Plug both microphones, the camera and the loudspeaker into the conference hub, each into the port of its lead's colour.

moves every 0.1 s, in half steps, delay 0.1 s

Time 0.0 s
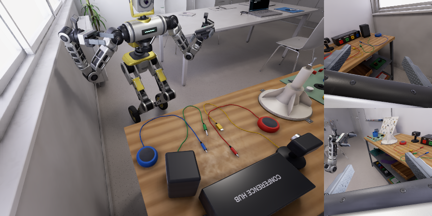C543 R432564447599511491492492401110e375627473 L555583489457509410417535543110e555641565

hold
B503500501
B512500502
B525500505
B537500507
B546500509
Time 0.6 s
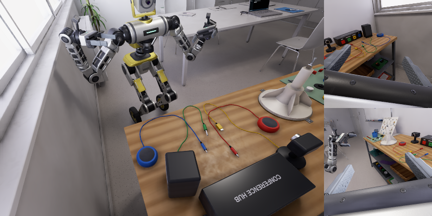C543 R439564439599511492493492401110e382627464 L561583482458509410416535542110e561641558

B554501510
B559501511
B562501512
B563501513
B562501512
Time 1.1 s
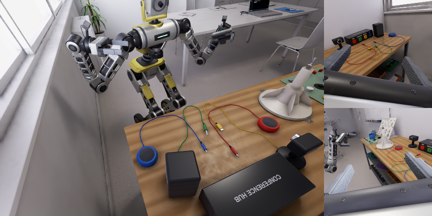C543 R463564411599511497498492400110e404627433 L583583460462509408415535539110e579641536

B558500511
B551500510
B542500509
B532500507
B521500504
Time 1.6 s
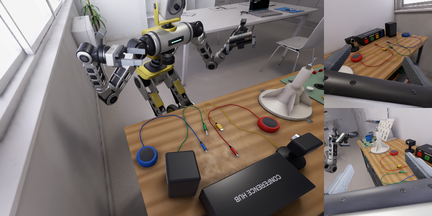C543 R483564389599511500501492400110e424627410 L601583442465509407413535536110e594641518

B510500502
hold
hold
hold
hold
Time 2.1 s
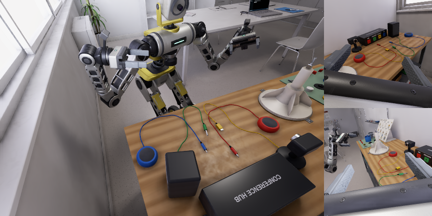C543 R484564388599511501502492400110e425627408 L603583441466509407413535535110e596641517

R522510482502508503500
R544522464506518506500
R552528454507522507500
R554530451507524507500
R557532447508528509500
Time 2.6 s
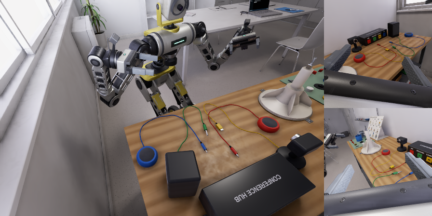C543 R495570378598517487487496401110e424627409 L603583441466509406413535535110e596641517

R557534444508530509500
R556538442508530509500
R556540442511532510500
R556542442511534510500
R553542442509534511460
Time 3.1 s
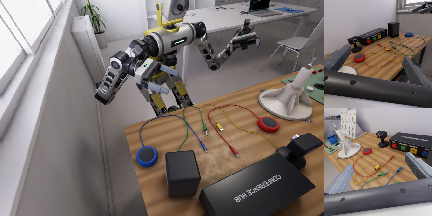C543 R511580363588528461459502409110e419618405 L603583441466509406413535535110e596641517

R550544444509534511460
R546542449511534510460
R533532461507526507464e491414459
R520520476505518504500e492422472
R515516482505514504500e495430477
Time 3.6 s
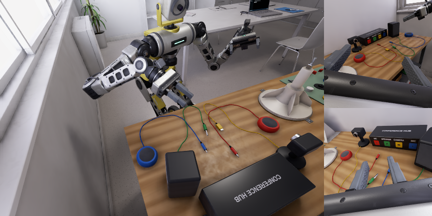C543 R522590351573538443437504422034e417597394 L603583441466509406413535535110e596641517

R512516481505514504500e507450477
R512518481505514504500e522486475
R518526472506520506500e555544464
R527536467508526509500e592582455
R533540470509528511500e601574457
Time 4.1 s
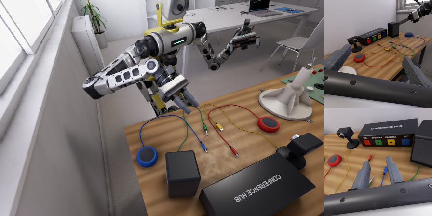C543 R527596344559546434424505435034e428600385 L603583441466509406413535535110e596640517

R529538475509528511500
R524532478508528509500
R522530482508526509500
R518528484507524507500
R516526488506522506500e549506489
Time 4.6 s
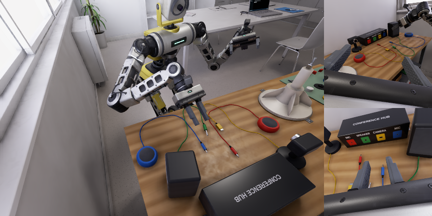C543 R534606338537555425410501457034e451610378 L603583441466509406413535535110e596641517

R510518494503514505500e530498491
hold
hold
hold
hold
R499520505505502501497e495496499
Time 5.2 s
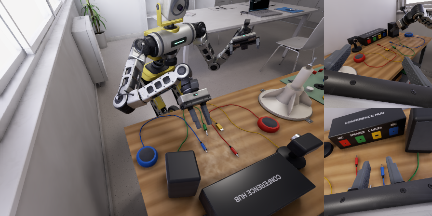C543 R535608338531557424407500463034e455610377 L603583441466509406413535535110e596641517

R498542513508504502500e491496501
R497560518511506503500e491506505
R496570521512508504500
R497560518512506504500
R498540513509504504500e499504503
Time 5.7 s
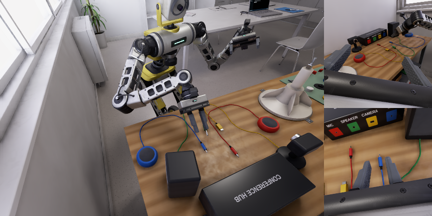C543 R534622342525565428405500467031e453612379 L603583441466509406413535535110e596641517

R499520505e499494498
hold
R500500500
hold
R501502497
R504512488
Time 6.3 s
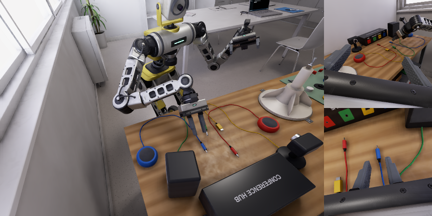C543 R534625343523567429405500469031e453612379 L603583441466509406413535535110e595641517

R509524476
R511530468
R511532465
R510528470
R508522479
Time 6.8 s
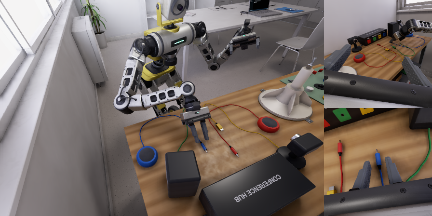C543 R537632335523567430405500469031e454613379 L603583441466509406413535535110e595641517

R504512488
hold
hold
R500500500500500500469
hold
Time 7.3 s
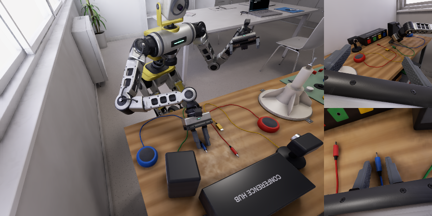C543 R538635333523567429405500469029e455614379 L603583441466509406413535535110e595641517

hold
hold
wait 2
R501476497
R500454493499500503500
R496454482494500513500
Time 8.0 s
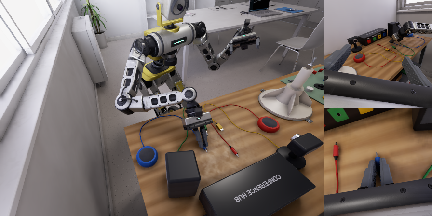C543 R538631332523567429405500468010e456612378 L603583441466509406413535535110e595641517

R492468467491498524500
R488484461490498530500e517470482
R487496459489498532500e515464482
R484502458488498533500e514464484
R485502460488496533500e515466486
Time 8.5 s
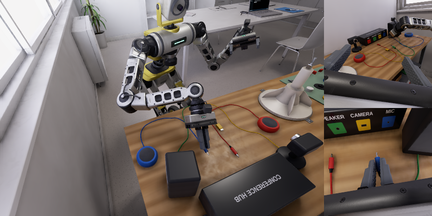C543 R535626323508564424409473468010e461604374 L603583441466509406413535535110e596640517

R487500459488496531500e513468487
R487500459488498531500e519470489
R488500461488498533500e520472490
R488500461489496532500e518470491
R490502457490496530500e524474493
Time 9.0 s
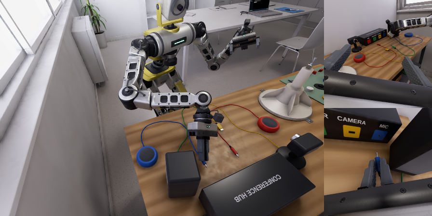C543 R531626312491555417423443471010e466595371 L603583441466509406413535535110e596641517

R493504455491498527500e523478495
R503508458493498516500e526482496
R510510466497498507500e528486497
R506506480e513490499
R503502493
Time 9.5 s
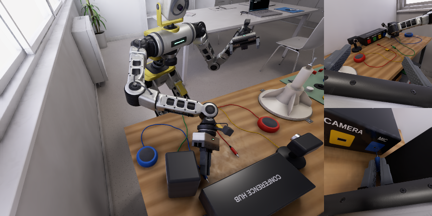C543 R531628301484547413435429473010e472591370 L603583441466509406413535535110e596641517

hold
hold
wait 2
R501502497
R502502492e506492499
R504502491e511490498
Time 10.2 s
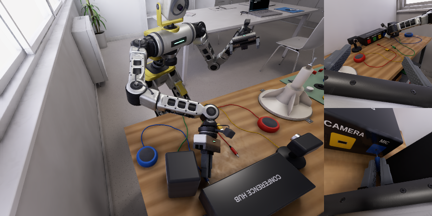C543 R531628300484547413434429473010e473590370 L603583441466509406413535535110e596641517

R505498490e509492499
R505500490e507494500
R504500491e509496499
R505500490e512498500
R506500487e512496500
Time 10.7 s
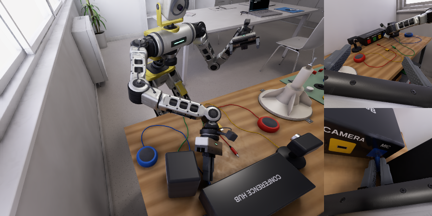C543 R532628298484548414434429473010e475589370 L603583441466509406413535535110e596641517

R505500485e509492499
R505500485e509494499
R507500481e512496500
R508500479e510496501
R508500479e512498500
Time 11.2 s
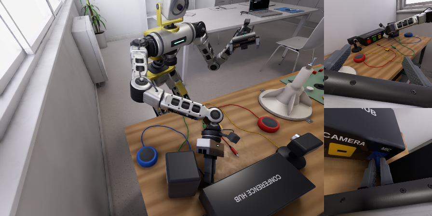C543 R533628296483548414435429473010e478587370 L603583441466509406413535535110e596641517

R507500481e505500501
Re503498501
hold
hold
R503500493e495492499
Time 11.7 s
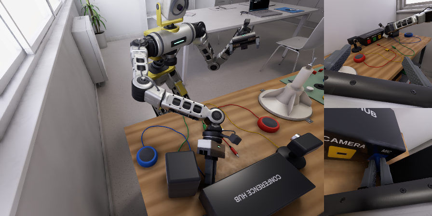C543 R533628296482549414435429474010e478587370 L603583441466509406413535535110e596641517

R498500504e486484497
R499500505e493490497
hold
hold
hold
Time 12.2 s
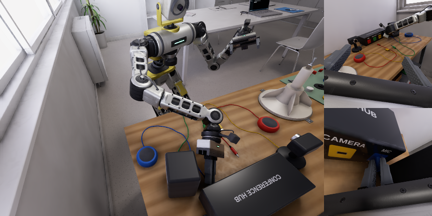C543 R533628296484547413434429473010e477584369 L603583441466509406413535535110e595640517

R500500500
hold
hold
hold
R498500501500500500528
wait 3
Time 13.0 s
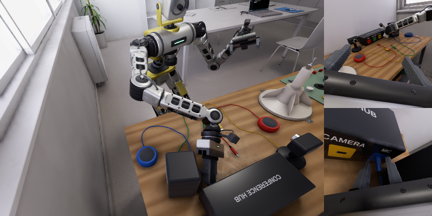C543 R533628296484547413434429473038e477585369 L603583441466509406413535535110e595640517

R502494508
R509482530
R516472553501502497500
R524466574503502493500
R530470587504500488500
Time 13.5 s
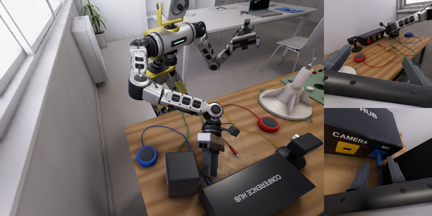C543 R536624304485548414433431473038e475582369 L603583441466509406413535535110e595640517

R531486593507502477500
R532502595512502469500
R532510595512502467500
R531512596514502466500
R532512595514502466500
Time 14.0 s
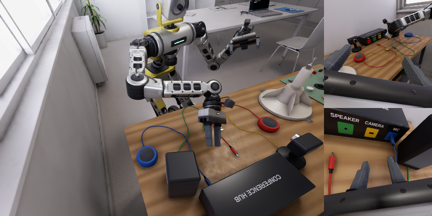C543 R544622330497558418418452469038e474584369 L603583441466509407413535535110e595640517

R532512595512502467500e508514502
R532512595512502467500e514498501
R531510593512502467500e517498501
R532508591513502468500e523502503
R528506581513502471500e525496503
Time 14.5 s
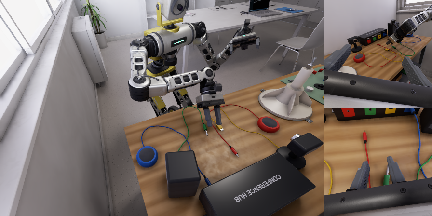C543 R553624357516565426407485466038e478585370 L603583441466509406413535535110e595640517

R520506560508502479500e520496502
R513504537506500487500
R505502516503500493500
hold
hold
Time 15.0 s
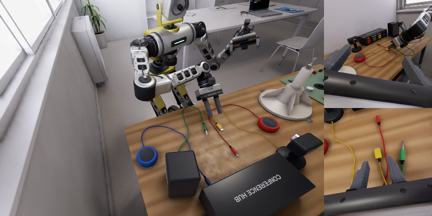C543 R557625368525566430406500467038e481586370 L603583441466509406413535535110e596641517

hold
R500500500
R503500493500500500490
R511500477500498500500
R521502457500496500500
R530502437500494500500
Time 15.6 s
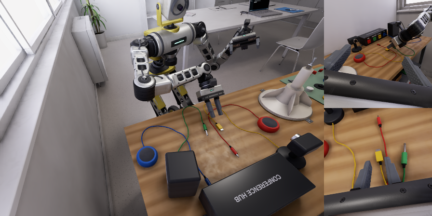C543 R559626363526567430406500465028e480585370 L603583441466509406413535535110e596641517

R532508434500494500500
R525526445500496500500
R518540461
R510540478
R501530495
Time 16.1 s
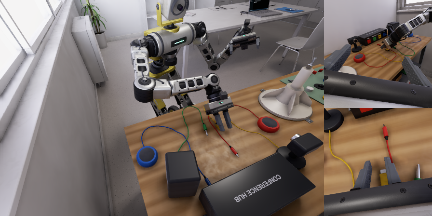C543 R565633350528567431407500463028e480588370 L603583441466509406413535535110e596641517

R490516511
R482504520
R483498527
R486500527
R488500526e497496499
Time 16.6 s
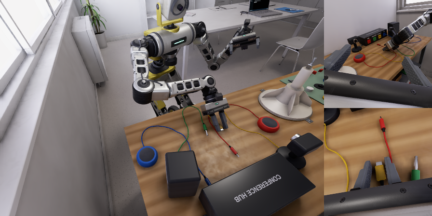C543 R562635356528566431407500462028e478590370 L603583441466509406413535535110e596641517

R489500521
R495500510
hold
hold
R500500500500500500472
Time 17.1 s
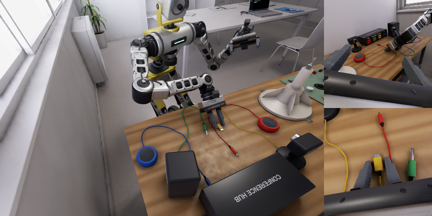C543 R560635358528566431407500462028e478589370 L603583441466509406413535535110e595640517

hold
hold
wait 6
R502500499
hold
hold
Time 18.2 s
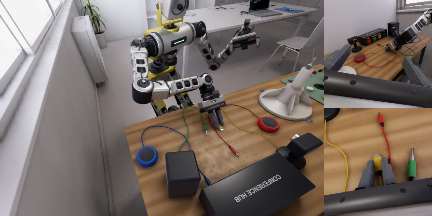C543 R560635358528566431407500462017e478589370 L603583441466509406413535535110e595640517

R500480500
R499460491
R491454466
R481464439
R474480420
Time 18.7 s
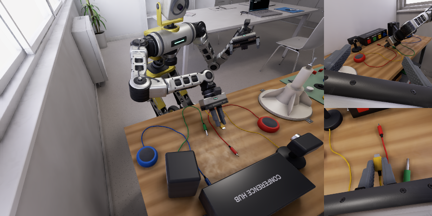C543 R559626351528567431407500462017e474585369 L603583441466509406413535535110e595640517

R470494413
R468500409e458492500
R468502409e465488500
R470500408
R470500408
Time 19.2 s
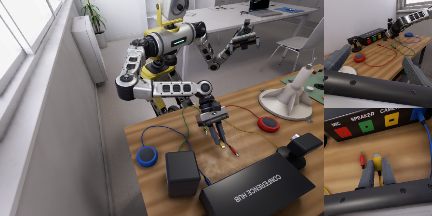C543 R550626326528567431407500462017e463583369 L603583441466509406413535535110e596641517

R475502412
R483506422
R495510442
R506510464
R507506481
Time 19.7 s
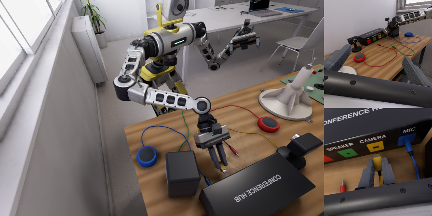C543 R547628307528567431407500462017e464584369 L603583441466509406413535535110e596641517

hold
hold
hold
R502500499
R503500493
R504500491
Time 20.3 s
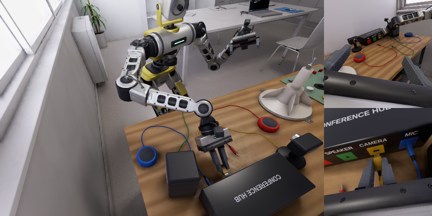C543 R548628306528566431407500462017e465584369 L603583441466509406413535535110e596641517

R504500491
R505498490
R504500488
R503500489
R503500486
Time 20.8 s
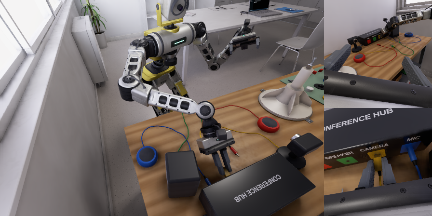C543 R549628304528567431407500462017e467584369 L603583441466509406413535535110e596641517

R506500482
R506500480
R508500479
R509500476
R509502476495500499500
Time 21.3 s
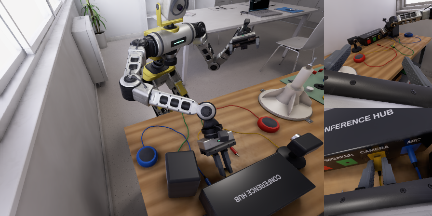C543 R549628302528568432407500463017e469584369 L603583441466509406413535535110e596641517

hold
hold
R507500484
R503500493
R499500503
R499500505
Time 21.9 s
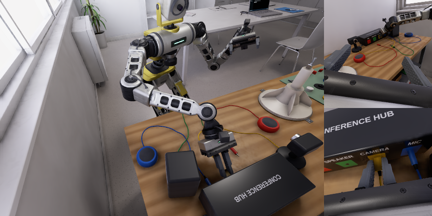C543 R549628302527567431407499463017e468584369 L603583441466509406413535535110e596641517

hold
hold
R500500500500500500500
hold
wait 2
R498500501500500500517
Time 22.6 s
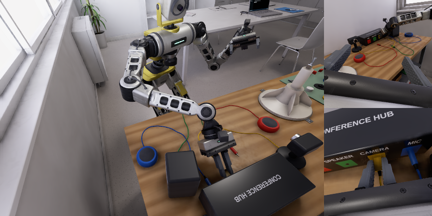C543 R549628302528566430407500463017e468585369 L603583441466509406413535535110e596641517

hold
hold
hold
R501498502
R495486515
R489472532502500499500
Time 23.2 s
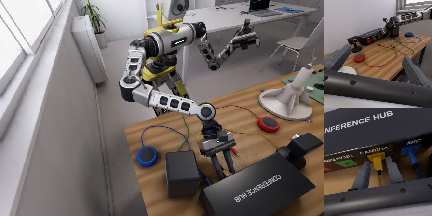C543 R549627303528566430407500463034e467584369 L603583441466509406413535535110e596641517

R496468554
R508472575500502500500
R527488582498502501500
R543506582497502499500
R552520581497502499500
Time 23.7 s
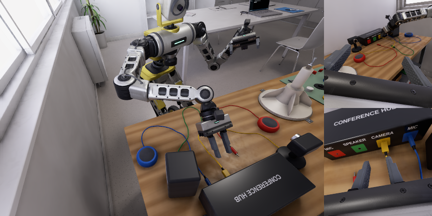C543 R552621321528565430407500463034e466583369 L603583441466509406413535535110e596641517

R551522576497502499500e549508500
R541516559497502499500
R529508541
R515506524
hold
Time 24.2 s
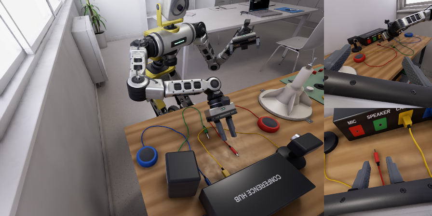C543 R562625337527564428406500465034e476585369 L603583441466509406413535535110e596641517

hold
hold
R506512487500498500500
R510524475500496500500
R511532468500494500500
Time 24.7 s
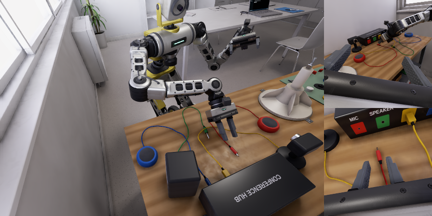C543 R564628335528564428407500464034e477586370 L603583441466509406413535535110e596641517

R510532466500492500500
R510528470500492500500
R510522478500494500500
R504512488
R501504497
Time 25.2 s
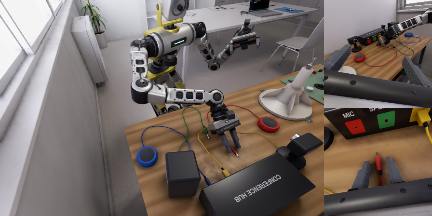C543 R566635328532564430409500458034e477589370 L603583441466509406413535535110e596641517

hold
R500500500500500500466
hold
hold
hold
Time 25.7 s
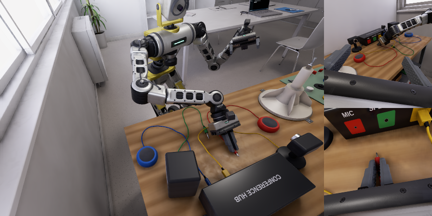C543 R566635328532564430409500458010e477589370 L603583441466509406413535535110e596641517

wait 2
R502482499
R505464497
R524458493500502500500
R544464487500506500500
R554480481500506500500
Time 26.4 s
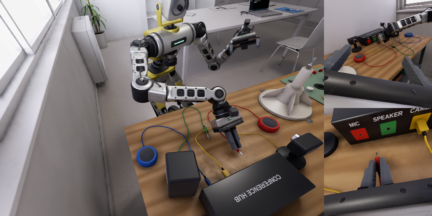C543 R570628327531564430409500460010e483586370 L603583441466509406413535535110e596641517

R553500475500506500500
R537508473
R519510477
R507506484
Re503496501
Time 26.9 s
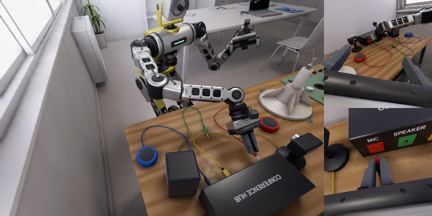C543 R580628320528564429407500463010e494587373 L603583441466509406413535535110e596641517

hold
hold
hold
R500500496
R502500492
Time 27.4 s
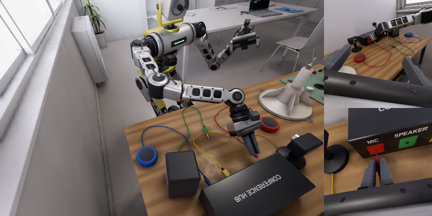C543 R580628320528564429407500463010e494586373 L603583441466509406413535535110e596641517

R504500491
R504500491
R505500490
R505500490
R503500489
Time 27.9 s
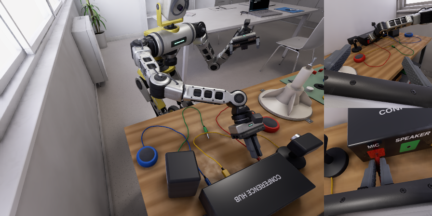C543 R581628317528564429407500463010e496586374 L603583441466509406413535535110e596641517

R503500486
R505500485
R505500485
R506500482
R506500480
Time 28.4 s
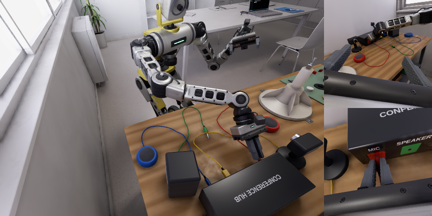C543 R582628315528565429407500463010e498586375 L603583441466509406413535535110e596641517

R506500480
R506500482
hold
hold
R502500492
R498500501
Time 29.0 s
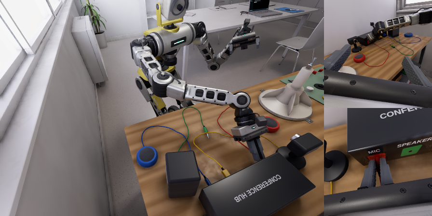C543 R582628315528565430407500463010e498586375 L603583441466509406413535535110e596641517

R498500504
hold
hold
R500500500
hold
hold
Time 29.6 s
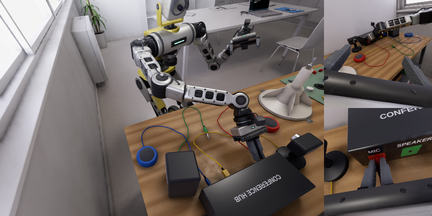C543 R582628315529564429407500463010e497587375 L603583441466509406413535535110e596641517

hold
R498500501500500500524
hold
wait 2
R500498500
R497488514
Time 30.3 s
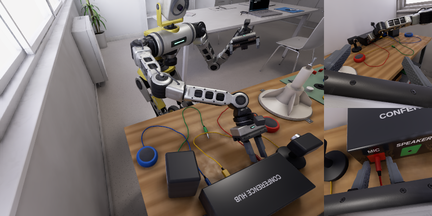C543 R582628315529564429407500463034e497587375 L603583441466509406413535535110e596641517

R488474531
R476466550500502500500
R462466565500506500500
R449480573501512502500
R438498575503516501500
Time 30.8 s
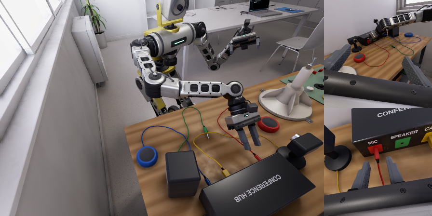C543 R575621328527564428406500465034e487583371 L603583441466509407413535535110e596641517

R435510575503516501500
R434514576501518502500
R432516577501518502500e477506497
R434514576503518501500e482494497
R437512574503518501500e488476496
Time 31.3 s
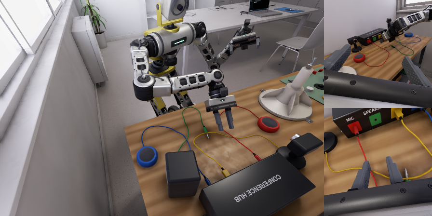C543 R557623348515565425402500480034e479584370 L603583441466509407413535535110e595640517

R439512570501518502500e498462497
R452510555501514502500e504462500 Le500498500
R465508538501510502500e508470502
R480506521e505484501
hold
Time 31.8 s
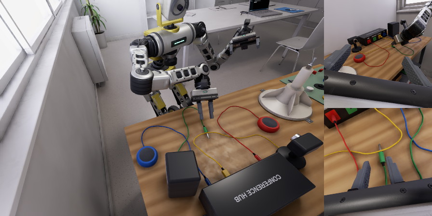C543 R544625363506565424400500492034e479576369 L603583441466509407413535535110e596641517

hold
hold
R502512487e497490499
R500526474502498499500e490488499
R500532465e485498498
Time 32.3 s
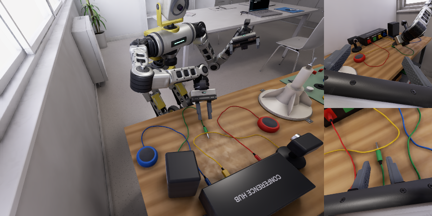C543 R544628361506565425400500492034e478575369 L603583441466509406413535535110e595640517

R501532464500496500500e487506498
R502528468
R500522477500498500500
R500514488
hold
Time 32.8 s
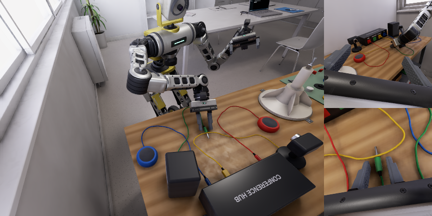C543 R544635353507565425400500490034e476577369 L603583441466509406413535535110e596641517

hold
R500498500500500500466
hold
R500500500
hold
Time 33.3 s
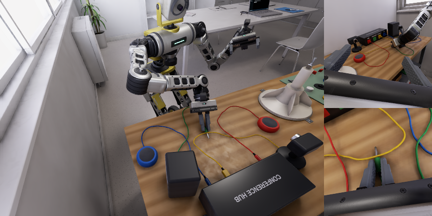C543 R544635353508565425400500490013e476577369 L603583441466509406413535535110e596641517

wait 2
R498498520507500500500
R496494540515500502500
R495490550520500502500
R496490554523500503500
R496492547520500502500
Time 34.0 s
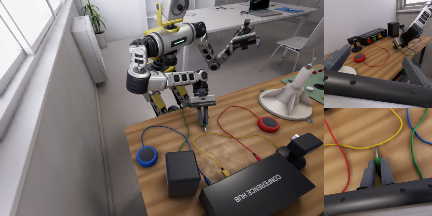C543 R543633364506576435400500490013e476576369 L603583441466509406413535535110e596641517

R498494534514500501500
R498496520507500500500
hold
hold
hold
R499476498
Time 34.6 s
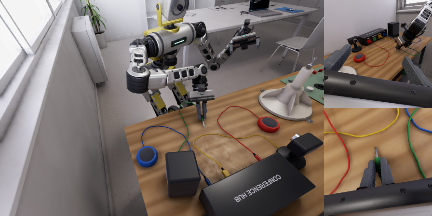C543 R542632369506580440401500490013e476575369 L603583441466509406413535535110e596641517

R501456495
R510456475497496499500
R517468452495492499500e489480502
R522486440493490500500e488488500
R524500439492490498500e493500500
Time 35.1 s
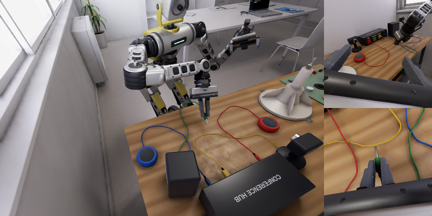C543 R545623361509578438401500486013e473571369 L603583441466509406413535535110e596641517

R524506439493490497500
R522508440493490497500
R522508440492490498500
R524508439492490498500
R524506439493492497500
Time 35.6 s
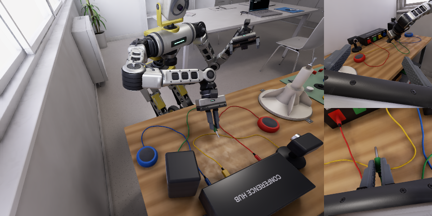C543 R551625344516574434403500477013e472573369 L603583441466509406413535535110e596641517

R522506440493492497500
R522506440492490498500
R524508439492490498500e510500501
R525508440492490498500e514504501
R523504442492490498500e514508501
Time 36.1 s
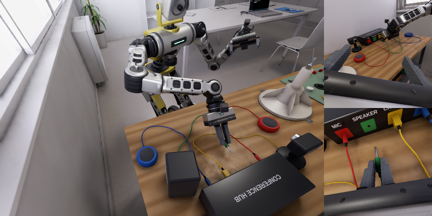C543 R558627327523569431405500468013e475575369 L603583441466509406413535535110e596641517

R518504449495492499500
R515504460496494498500
R509502480497496499500
R501502495
R500500500
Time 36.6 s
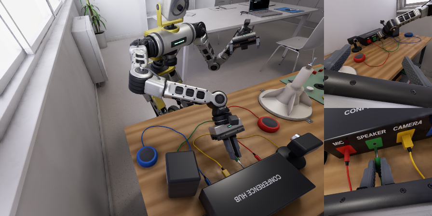C543 R562628317528565430407500463013e478577369 L603583441466509406413535535110e596641517

hold
hold
R502498496
R504498491
R504500491
R504500491
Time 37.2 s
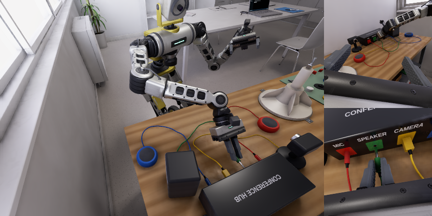C543 R563628315528566430407500463013e478577369 L603583441466509406413535535110e596641517

R504500491
R504500491
R504500488
R504500488
R504500491
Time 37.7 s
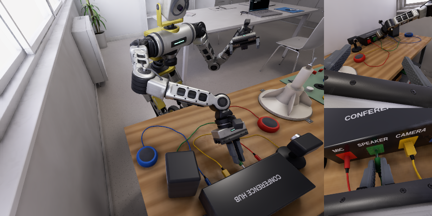C543 R564628313528566430407500463013e480577370 L603583441466509406413535535110e596641517

R504500488
R505500485
R505500485
R503500486
R505500485499500498500
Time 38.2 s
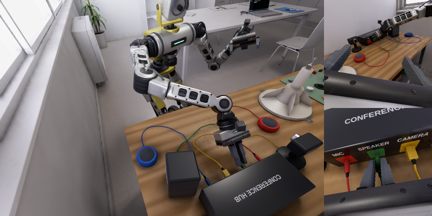C543 R565628311528566430407499463013e482578370 L603583441466509406413535535110e596641517

R506500480
R507500477
R509500476
R508500479
R508500479
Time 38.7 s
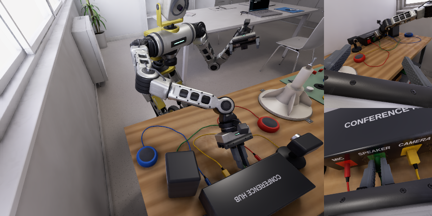C543 R566628308527566430407500463013e484578370 L603583441466509406413535535110e596641516

R506500482
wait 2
R502500492
R498500501
R498500504
hold
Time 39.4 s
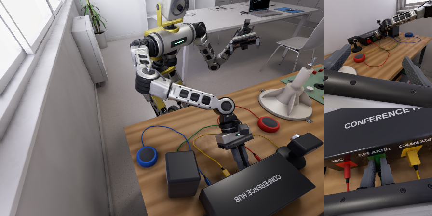C543 R566628308528566430407500463013e483578370 L603583441466509406413535535110e596641516

hold
R500500500
hold
hold
hold
R500500500
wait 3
R500500500500500500521
hold
hold
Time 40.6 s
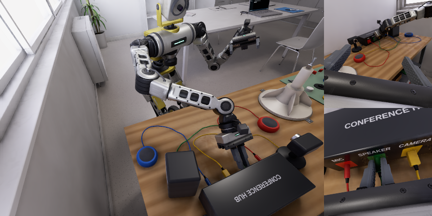C543 R566628308528566430407500463032e483578370 L603583441466509406413535535110e596641517

hold
hold
R496492509
R490478522
R483464538
R477454551
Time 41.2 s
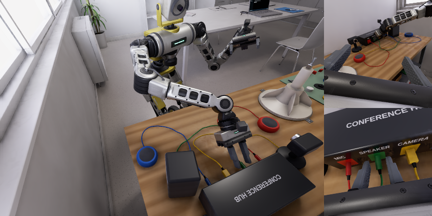C543 R564625312528565430407500463034e479576370 L603583441466509406413535535110e596641517

R472446557496500498500
R465446559493500497500
R464448557492500498500
R466452556492500498500e460474503
R472460545
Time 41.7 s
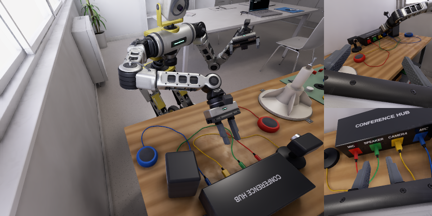C543 R556610327530561427407500462034e466569369 L603583441466509407413535535110e596641516

R479472531497502499500
R489486516
R497494507
R501500502500500500500
hold
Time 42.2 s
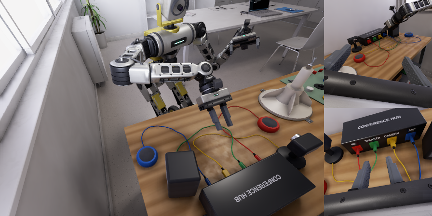C543 R552605333530559425407500463034e464567370 L603583441466509406413535535110e596641517

R500500500
hold
hold
R498500501
hold
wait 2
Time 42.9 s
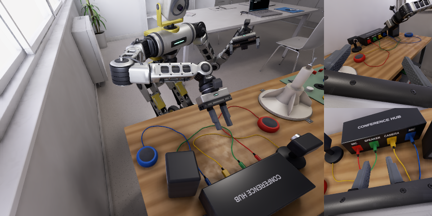C543 R551605333530559425407500463034e463567370 L603583441466509406413535535110e596641517

hold
hold
hold
hold
hold
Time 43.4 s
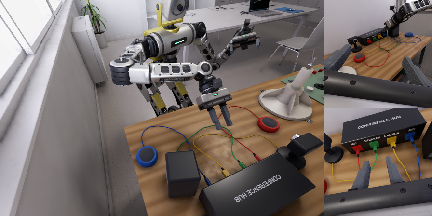C543 R551605333530559425407500463034e463567370 L603583441466509406413535535110e596641517

hold
hold
hold
hold
hold
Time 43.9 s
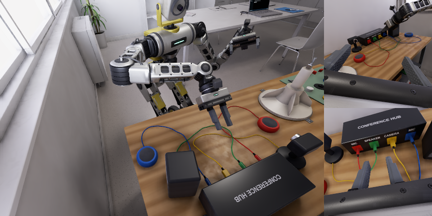C543 R551605333530559425407500463034e463567370 L603583441466509406413535535110e596641517

done
